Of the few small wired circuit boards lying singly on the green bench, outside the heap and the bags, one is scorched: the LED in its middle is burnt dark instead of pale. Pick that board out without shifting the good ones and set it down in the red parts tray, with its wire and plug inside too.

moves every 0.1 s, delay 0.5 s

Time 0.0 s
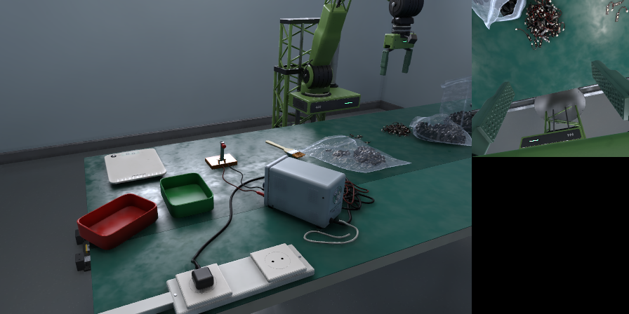C524 R653572603500600500408500461104e629441693

hold
B500495494
B500484479
B500471462
B501464454
B502468459
B502480474
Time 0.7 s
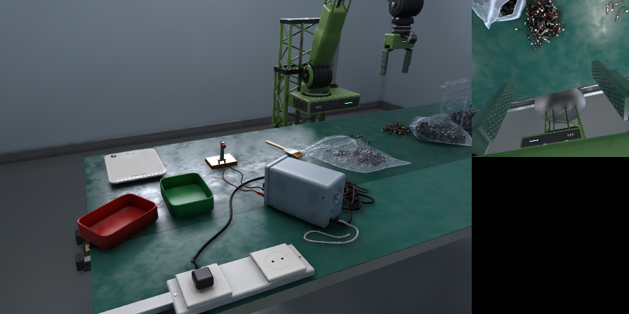C524 R652572602500600500408500462104e628441693

hold
hold
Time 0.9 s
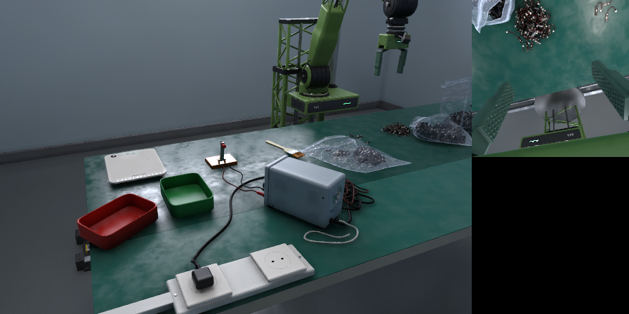C524 R638572598500600500406500467104e619441690

hold
hold
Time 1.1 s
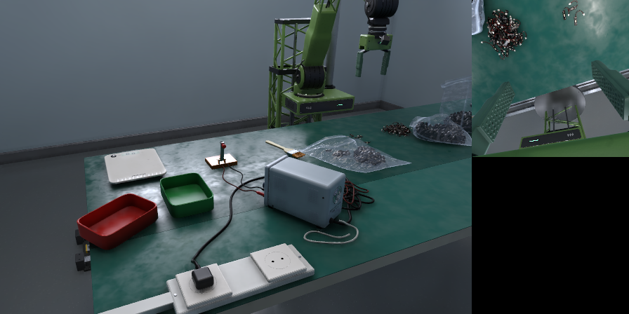C524 R619573593500600500404500473104e606441686

hold
R500507496500502500460
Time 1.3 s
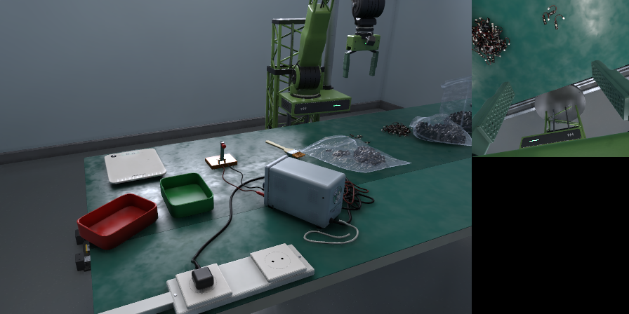C524 R614572591500600500403500475104e603441684

R499515492500504500460
R499526486500506500460
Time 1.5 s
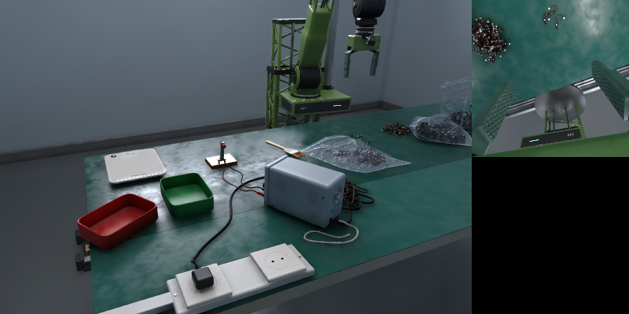C524 R615572592500600500403500475104e604441685

R499533482500508500460
R499542476500509500460
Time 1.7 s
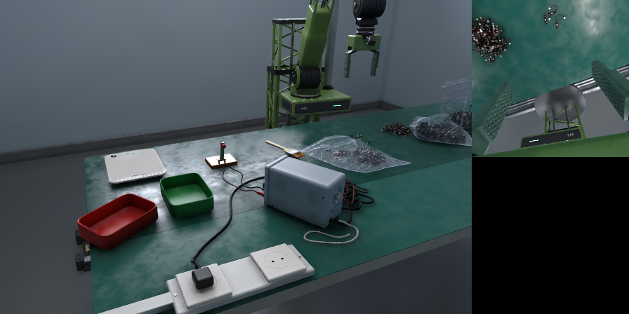C524 R615572592500600500403500475104e604441685

R498547474500508500468
R498549473500508500500
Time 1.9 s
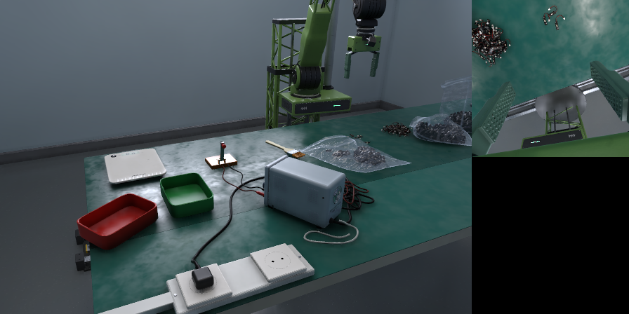C524 R615576590500600500403500478090e604442682

R498548473499509500500
R498545476499509500500
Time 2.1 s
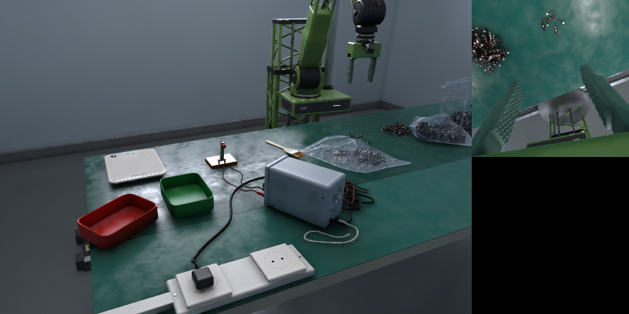C524 R615583586500600500401500483062e605446674

R498542480500508500500
R499536485500508500500
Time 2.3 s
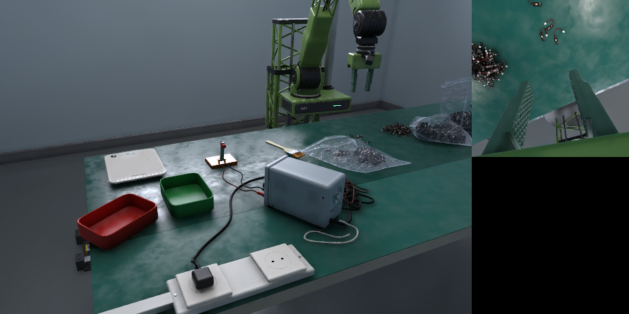C524 R615593581500600501401500490033e605451664

R499529490499508500500
R500520495499506500500
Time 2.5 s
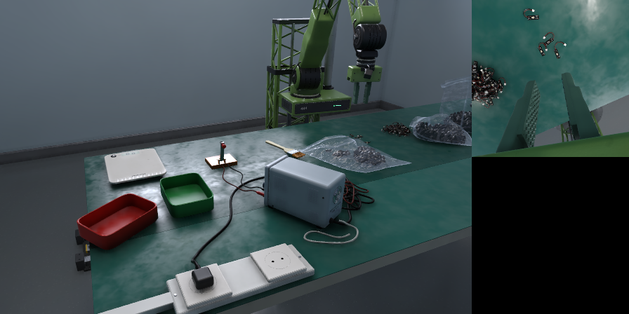C524 R614603575500600500400500497030e606457654

R500514498500504500500
R500506500
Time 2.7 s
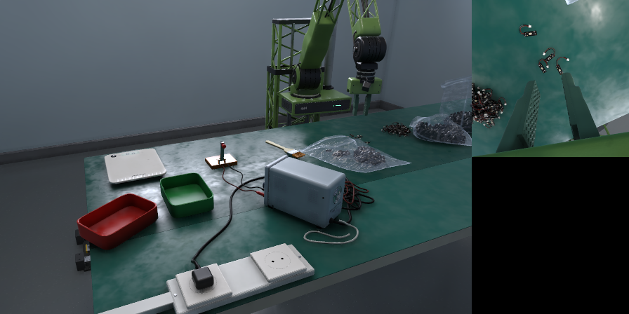C524 R614615569500600501400500504030e606462645

R500502500500501500500
hold
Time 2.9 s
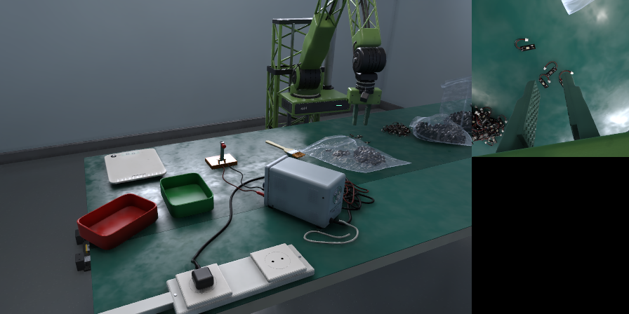C524 R613619568500600500400500509030e606466640

hold
R500505500
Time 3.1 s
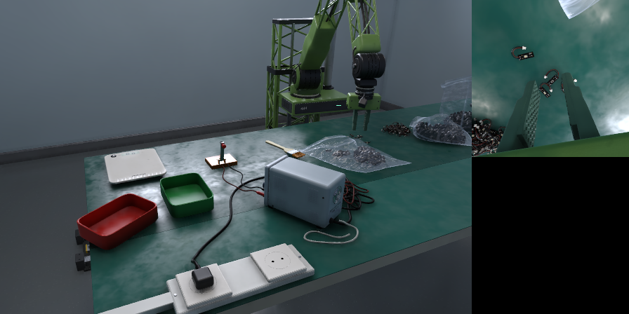C524 R613623567500600500401500512030e607468638

R500511500
R500514500
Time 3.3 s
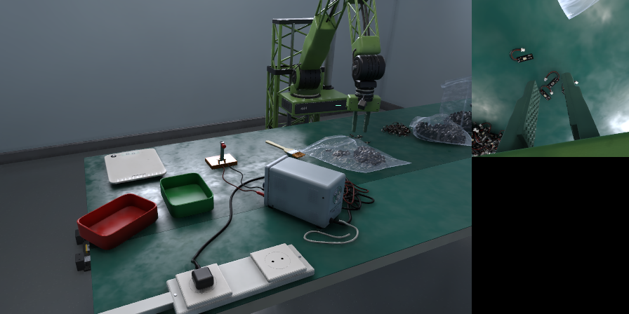C524 R613623567500600500401500513030e607468637

R500512500
R500511500
R500510500
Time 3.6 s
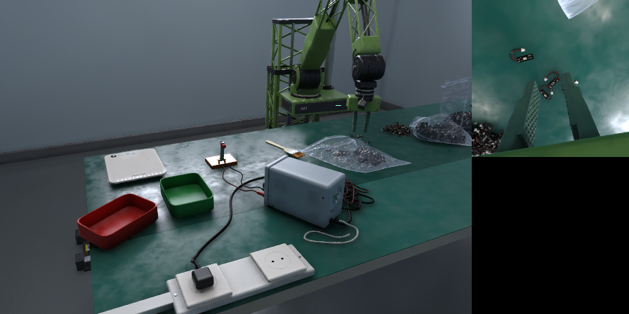C524 R613623567500600500401500513030e607469637

R500508500
R500505500
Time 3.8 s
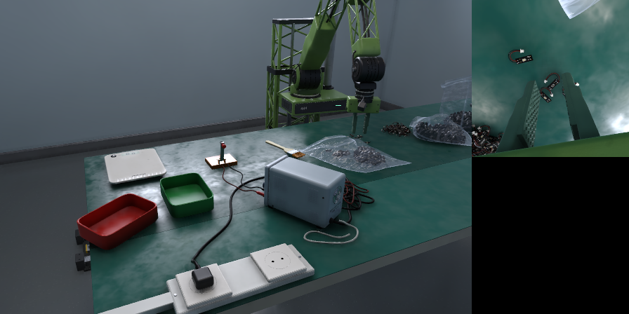C524 R613626567500600501401500513030e607470635

R500503500
R500503500500500500490
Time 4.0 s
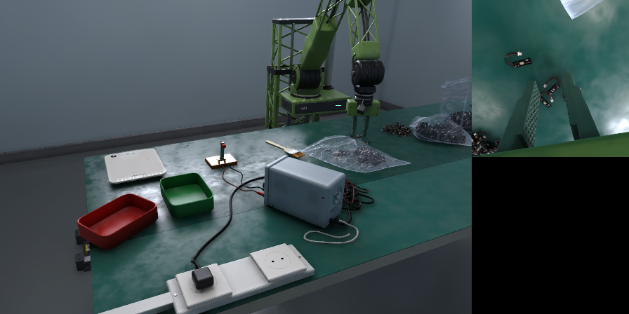C524 R613629567500600500401500513030e607472634

R500503500500500500490
R500502500500500500488
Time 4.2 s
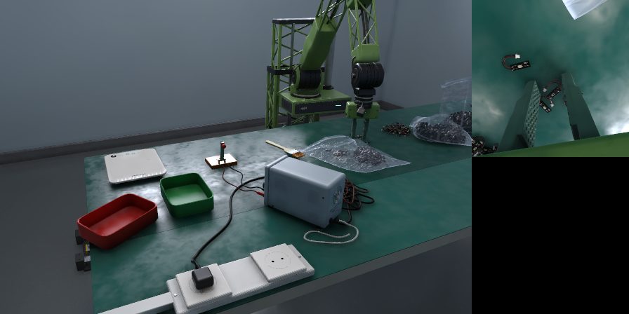C524 R613631567500600500401500513030e607473632

hold
hold
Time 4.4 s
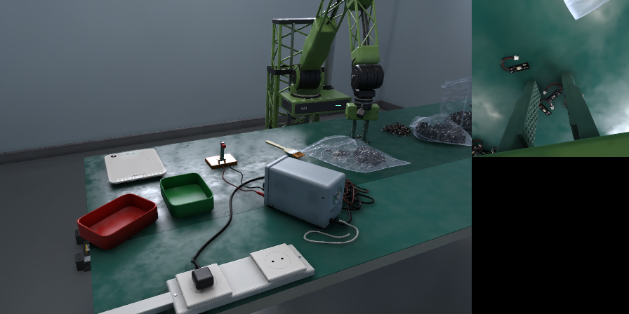C524 R613631567500600500401500513030e607473632

hold
R500502500500500500490
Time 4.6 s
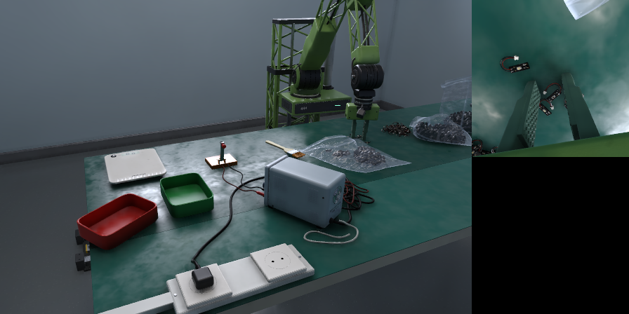C524 R613632567500600500401500513023e607473632

hold
hold
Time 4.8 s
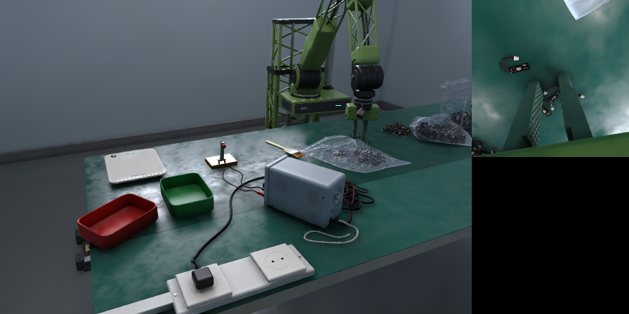C524 R613632567500600500401500513022e607473632

R499501499
R498500499
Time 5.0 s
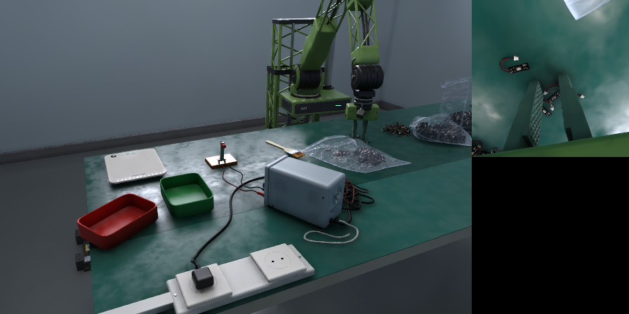C524 R613632567500600500401500513022e607473632

R497500498
R496499497
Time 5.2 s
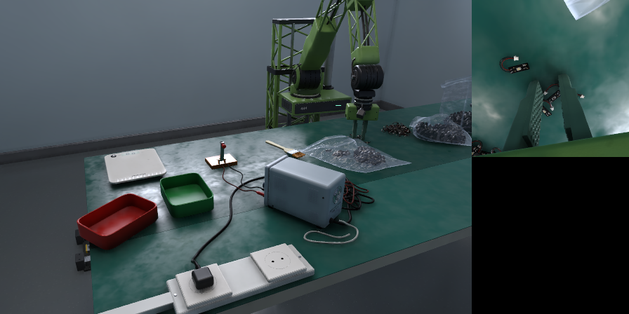C524 R613632567500600500401500513022e607473632

R497494498
R499487499
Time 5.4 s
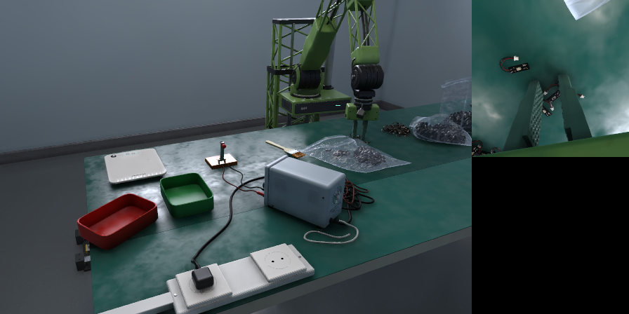C524 R613632567500600500401500513022e607473632

R500477499
R500471498
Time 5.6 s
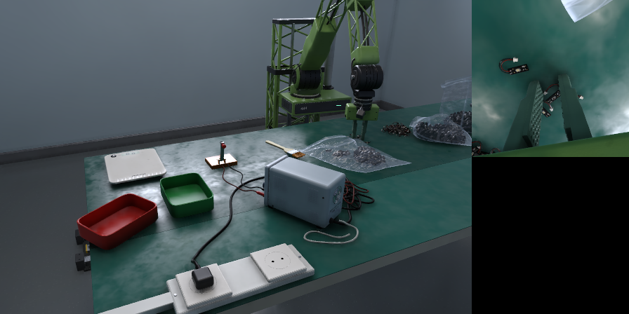C524 R612632567500600500401500513022e607473632

R500463494
R501459487
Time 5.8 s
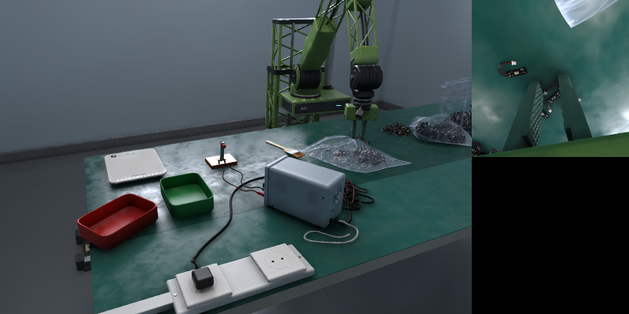C524 R612631566500600500401500513022e606473632

R501461476
R501467465
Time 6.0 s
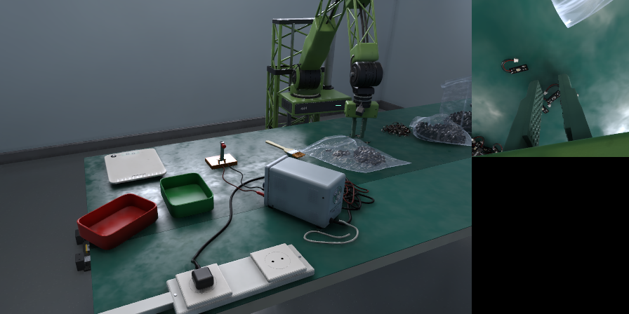C524 R612626566500600500401500513022e606470635

R501477457
R502483453
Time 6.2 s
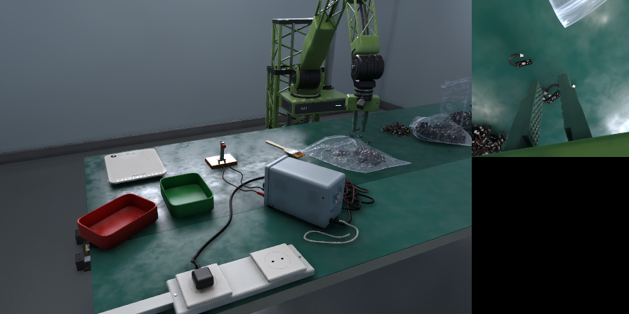C524 R612618565500600500401500513022e606467639

R502486452
R502487455
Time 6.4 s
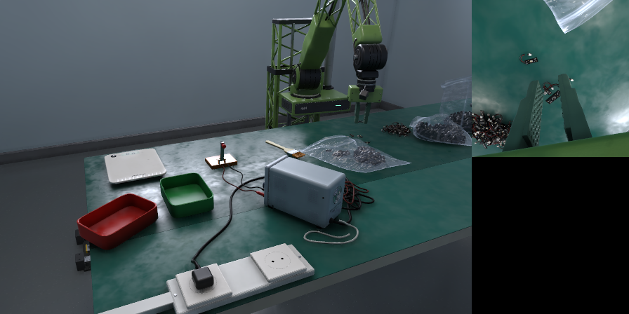C524 R612609560500600500401500513022e605465642

R501491465
R501495477
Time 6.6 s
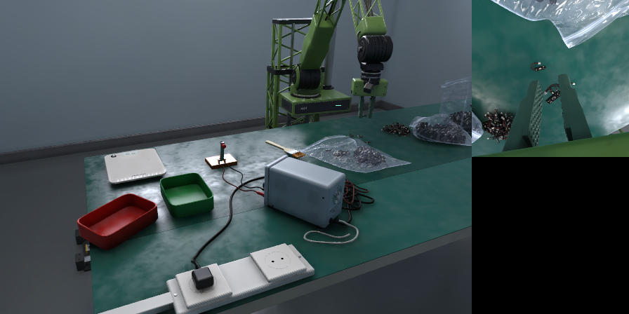C524 R612604551500600500401500513022e605467640

R500497488
hold
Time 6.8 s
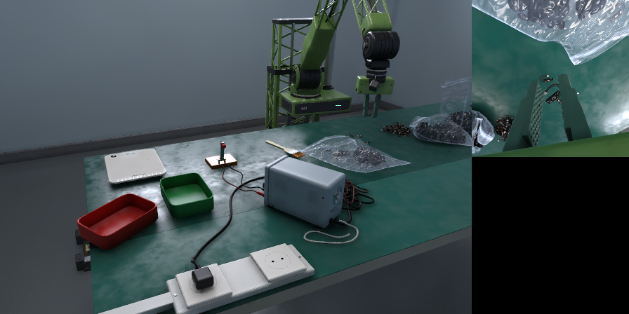C524 R613600541500600501401500513022e605471635

R500500500
hold
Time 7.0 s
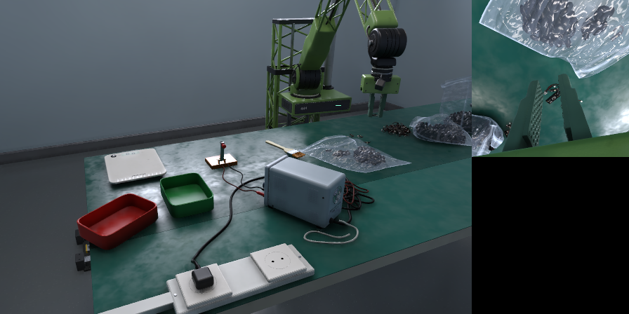C524 R613598533500600501401500513022e605474631

hold
hold
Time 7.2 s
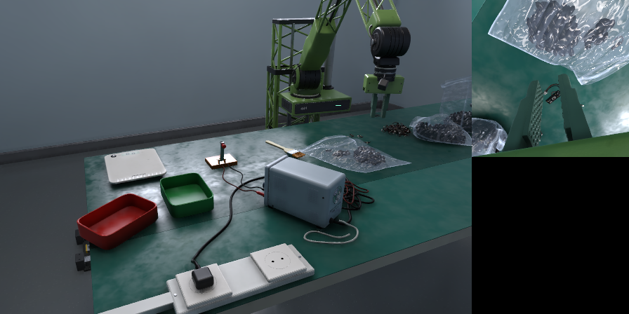C524 R613597530500600500401500513022e605476629

B500499500
B500496500
B501490500
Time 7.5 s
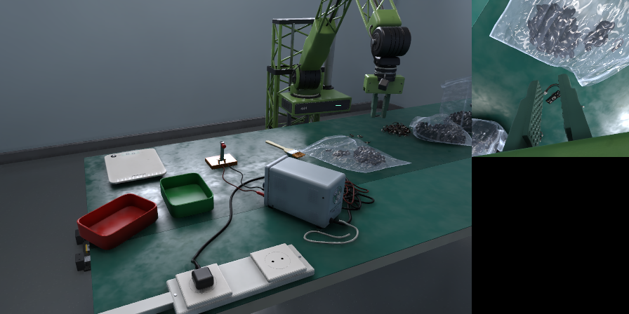C524 R613597530500600500401500513022e605476629

B502484500
B503479500
B504475500
B504470500
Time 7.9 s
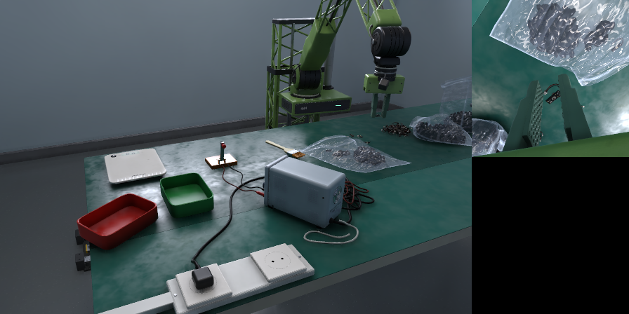C524 R613597530500600500401500513022e605476629

B505465500
B506460500
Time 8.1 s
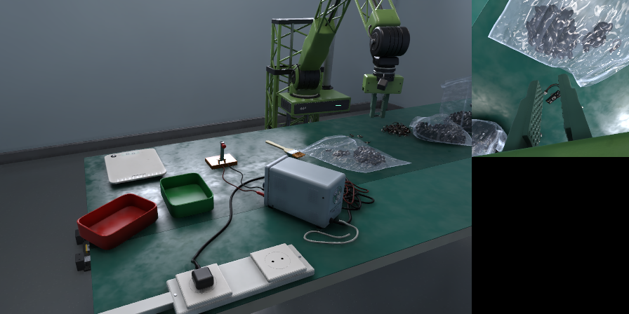C524 R611597529500600500401500513022e602476628

B506456500
B507452500
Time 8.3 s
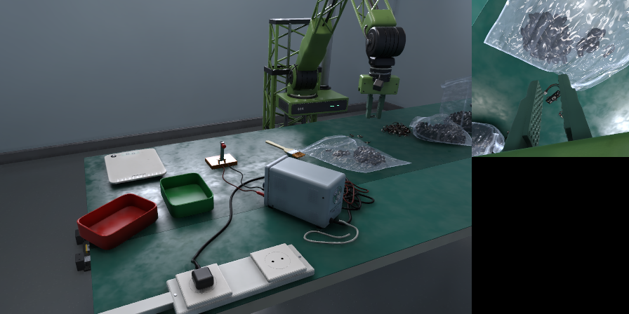C524 R606597527500600500401500513022e597476626

B507448500
B507445500
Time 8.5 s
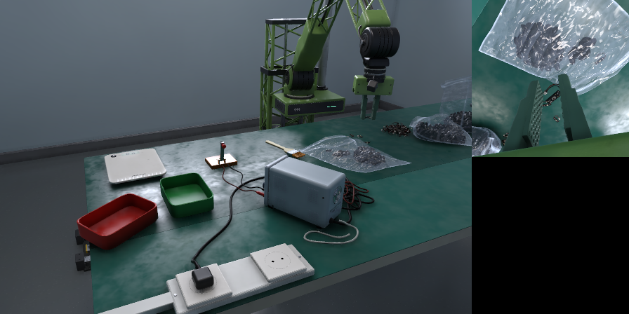C524 R600597524500600500401500513022e590476623

B508442500
B509439500
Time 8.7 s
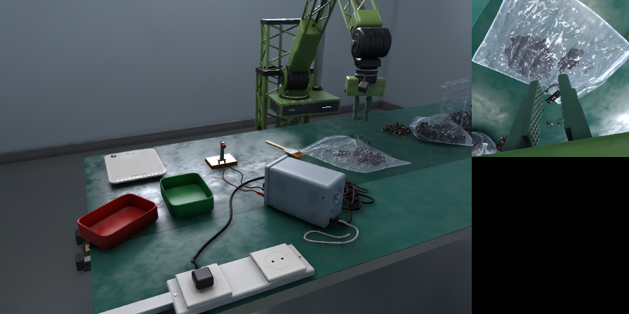C524 R591597521500600500401500513022e581476619

B509436500
B509434500
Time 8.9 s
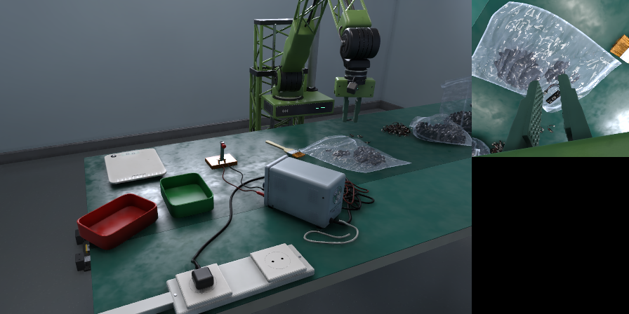C524 R578597515500600500401500513022e571476615

B510433500
B510432499
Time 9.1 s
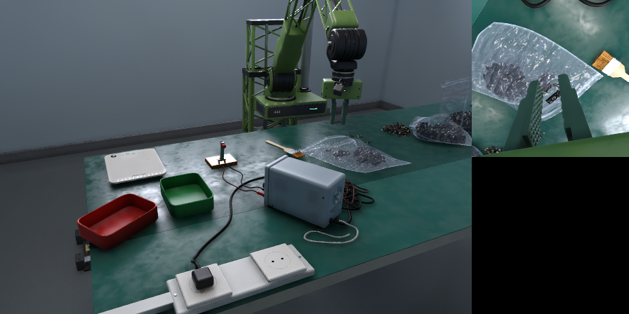C524 R570597512500600500401500513022e559476610

B509431499
B510430500
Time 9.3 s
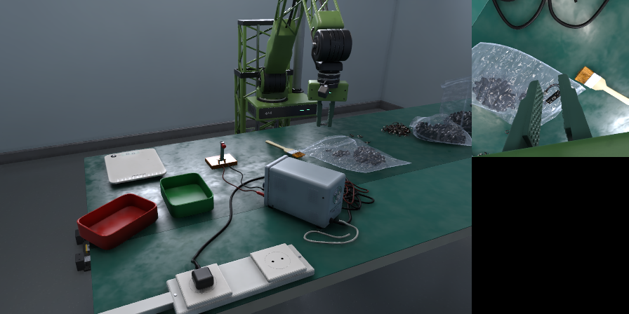C524 R557597506500600500401500513022e546476605

B510429500
B510430500
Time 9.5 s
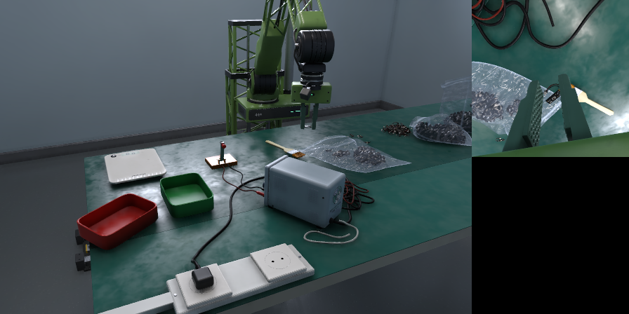C524 R543597501500600500401500513022e532476599

B510431500
B509432500
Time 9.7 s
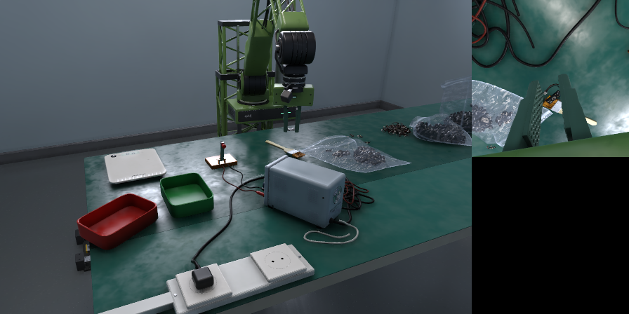C524 R529597495500600500401500513022e518476593

B509433500
B510435500
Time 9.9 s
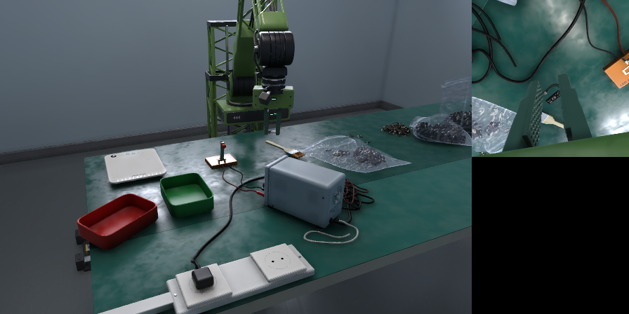C524 R511598487500600500401500513022e504476587

B509437500
B508439500
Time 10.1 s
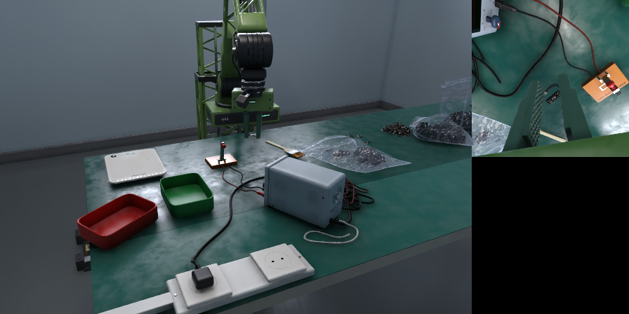C524 R500597483500600500401500513022e489476581

B508442500
B508446500
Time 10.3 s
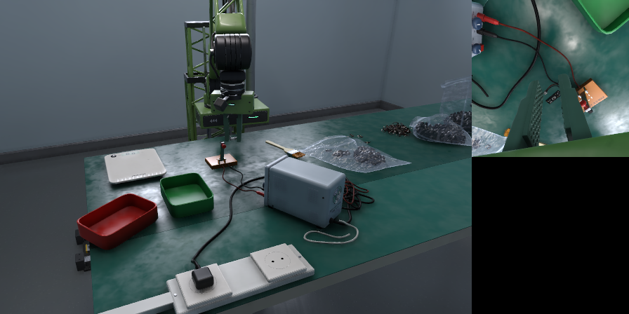C524 R487597477500600500401500513022e476476576

B508450500
B507453500
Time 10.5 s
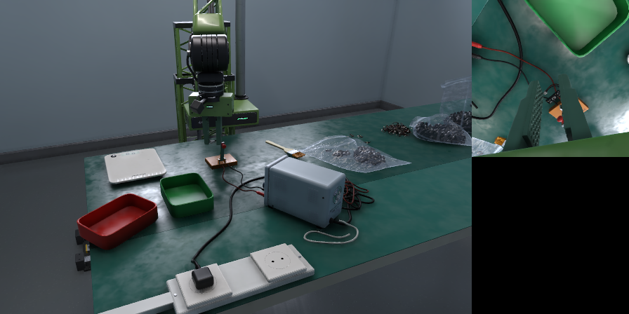C524 R474597472500600500401500513022e463476570

B505457500
B505461500
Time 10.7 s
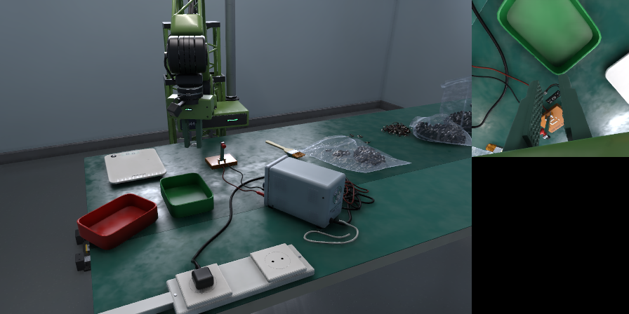C524 R461597467500600500401500513022e451476565

B505466500
B504471500
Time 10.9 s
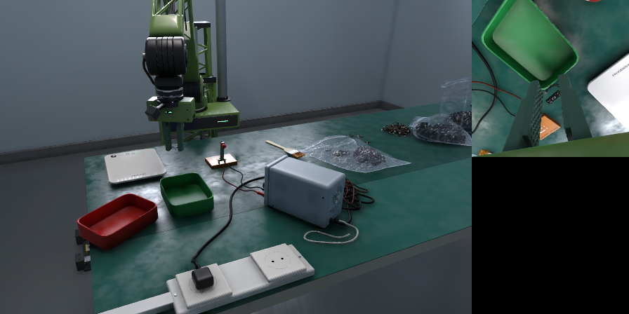C524 R450597462500600500401500513022e440476561

B504476499
B503481500
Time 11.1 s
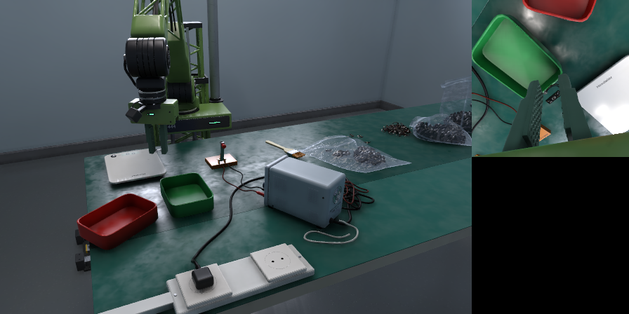C524 R441597458500600500401500513022e431476557

B502486500
B501491500
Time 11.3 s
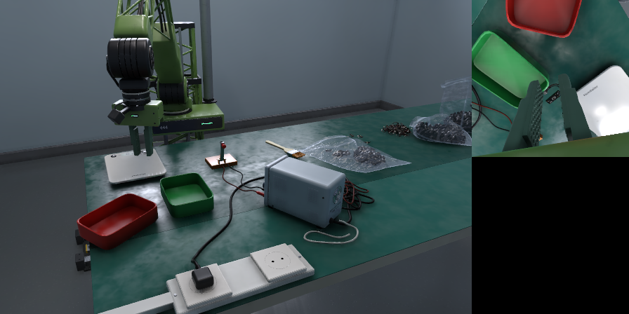C524 R433597455500600500401500513022e424476554

hold
hold
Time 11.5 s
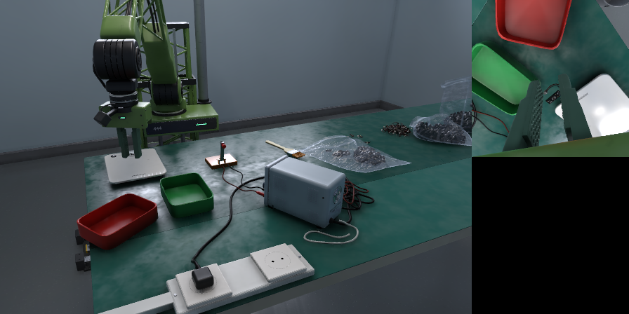C524 R428597453500600500401500513022e419476552

hold
hold
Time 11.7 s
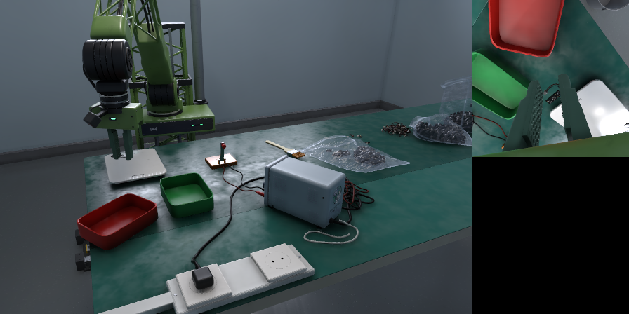C524 R424597451500600500401500513022e416476551

hold
R501503490
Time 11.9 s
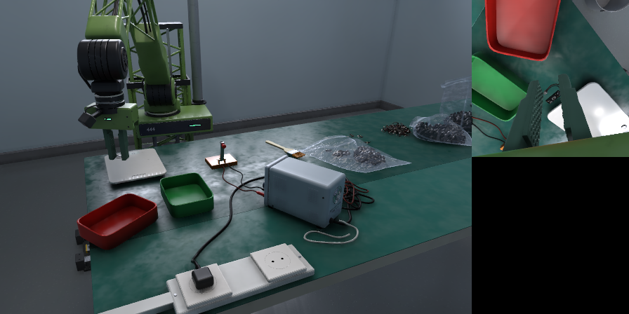C524 R422597451500600500401500513022e415476550

R503506478
R505511464
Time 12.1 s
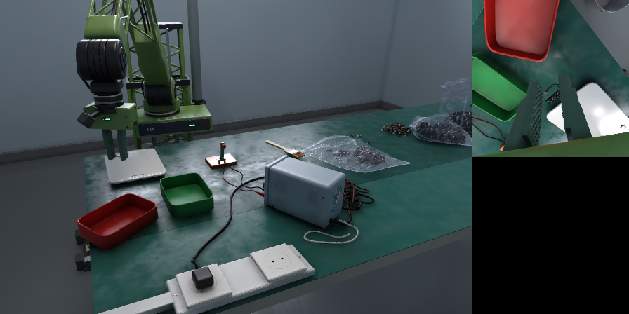C524 R423597451500600500401500513022e415476550

R505513456
R505524457
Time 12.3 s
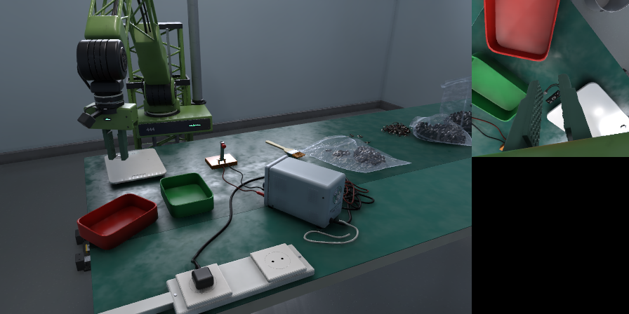C524 R423597451500600500401500513022e415476550

R504533465
R503537478
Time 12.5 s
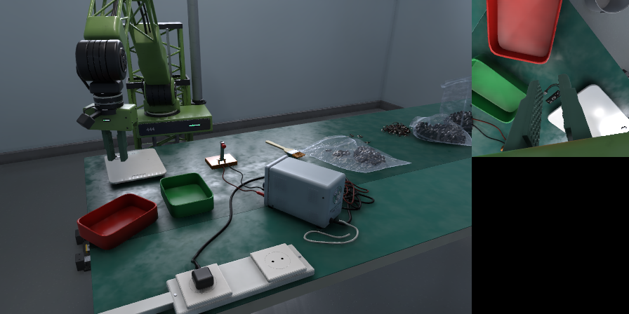C524 R423599446500600500401500513022e415479547

R501539490
R501535497
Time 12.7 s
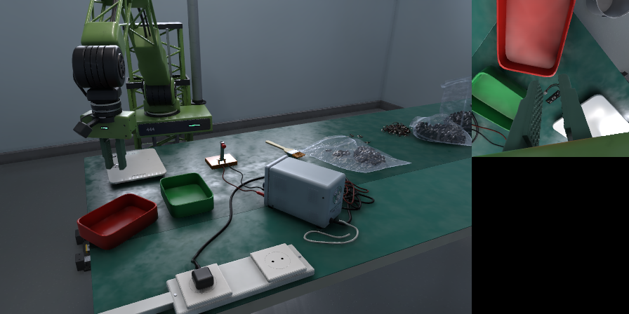C524 R424601437500600501401500513022e416486540

R500532499
R500525500
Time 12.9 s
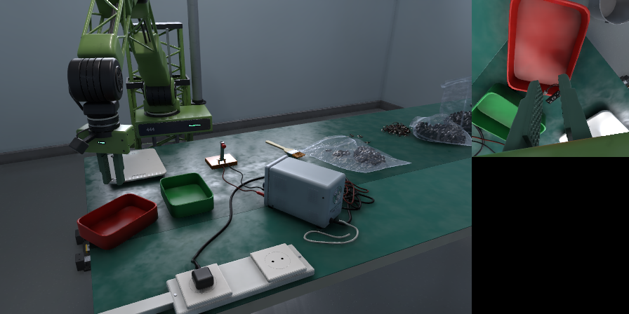C524 R425608429500600501401500513022e417495533

R500520501
R500515501
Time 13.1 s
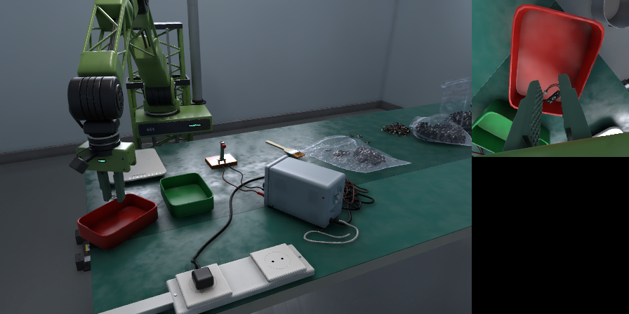C524 R425616426500600500401500513022e417500529

R500510500500500500511
hold
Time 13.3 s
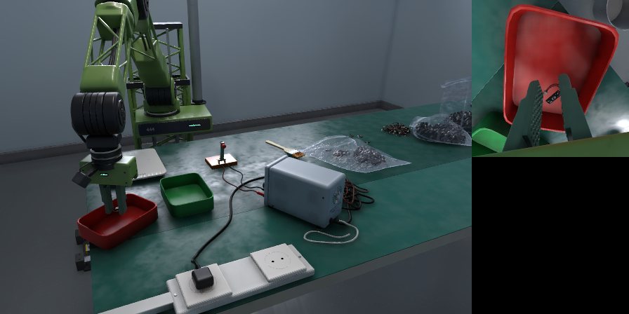C524 R425624426500600500401500513022e417503526

hold
hold
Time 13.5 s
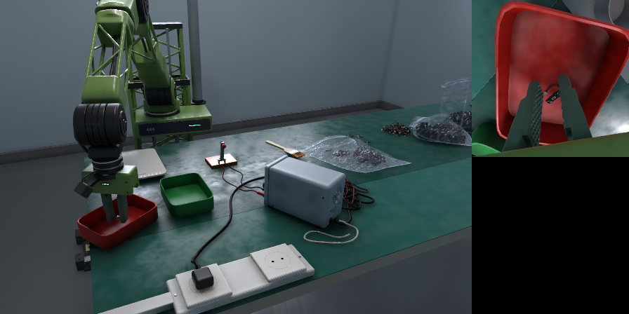C524 R425628426500600500401500513022e417505525

hold
hold
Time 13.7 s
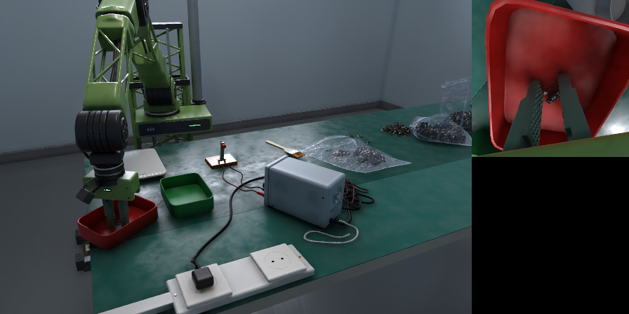C524 R425631426500600500401500513022e418506524

R500494500
R500485500
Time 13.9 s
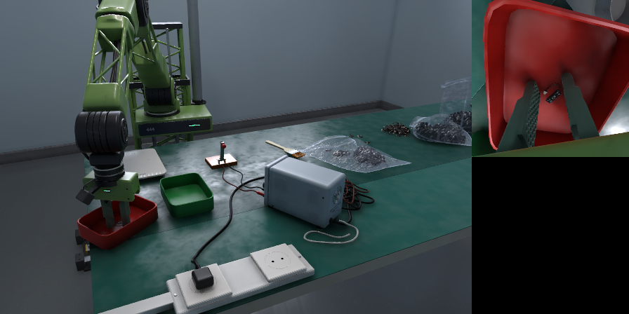C524 R425630426500600500401500513033e417506524

R500472500
R500463500500500500527
R500455500
R500452500
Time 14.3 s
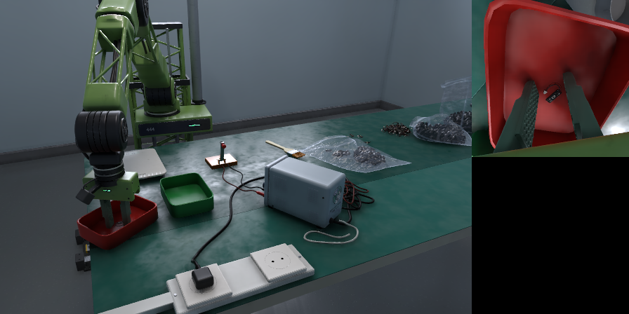C524 R425630426500600500401500513033e417506525

R500462500
R500475500
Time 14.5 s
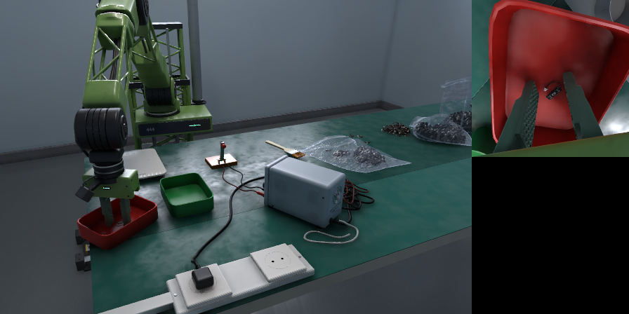C524 R425626426500600500401500513033e417503526

R500488500
hold
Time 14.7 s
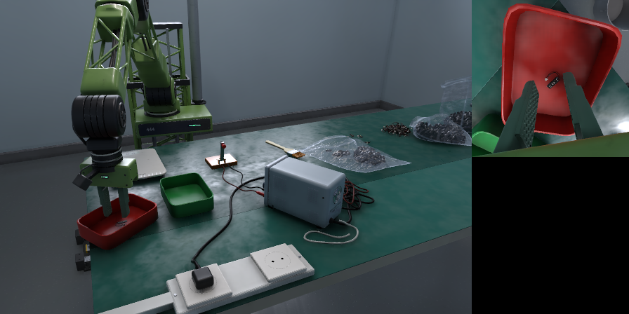C524 R425617426500600500401500513037e417499529

hold
hold
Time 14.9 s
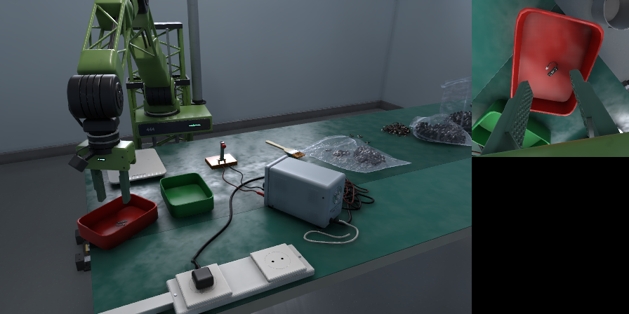C524 R425607426500600500401500513060e417495532

hold
hold
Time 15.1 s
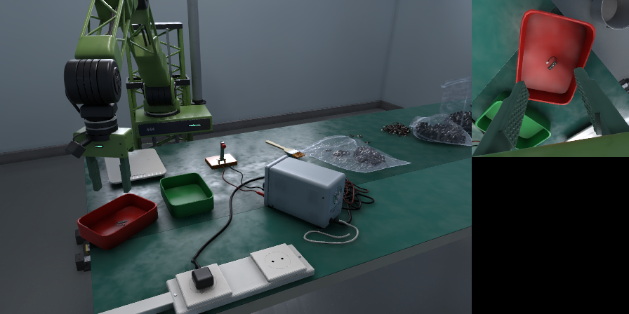C524 R425602426500600500401500513060e417494533

hold
hold
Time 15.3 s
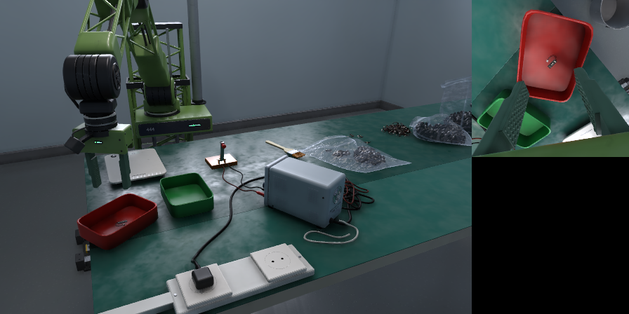C524 R425602426500600500401500513060e417494533

hold
hold
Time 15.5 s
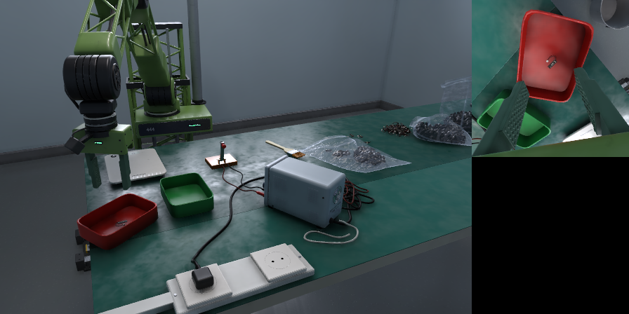C524 R425602426500600500401500513060e417494533

hold
hold
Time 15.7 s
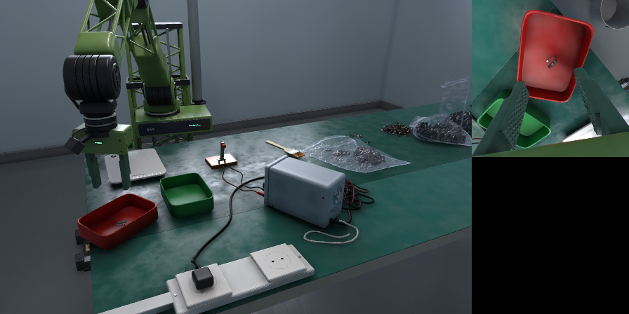C524 R425602426500600500401500513060e417494533

hold
hold
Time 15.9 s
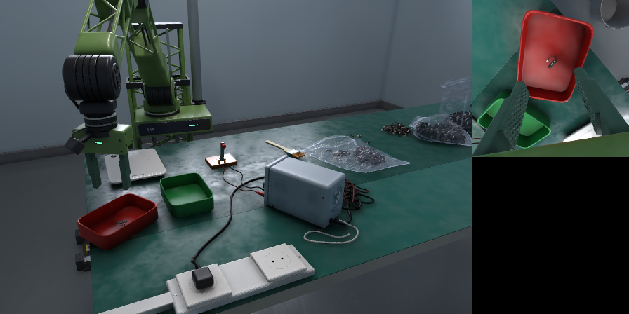C524 R425602426500600500401500513060e417494533

hold
hold
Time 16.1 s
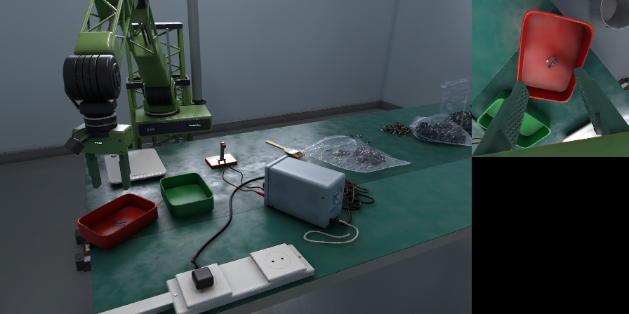C524 R425602426500600500401500513060e417494533

done
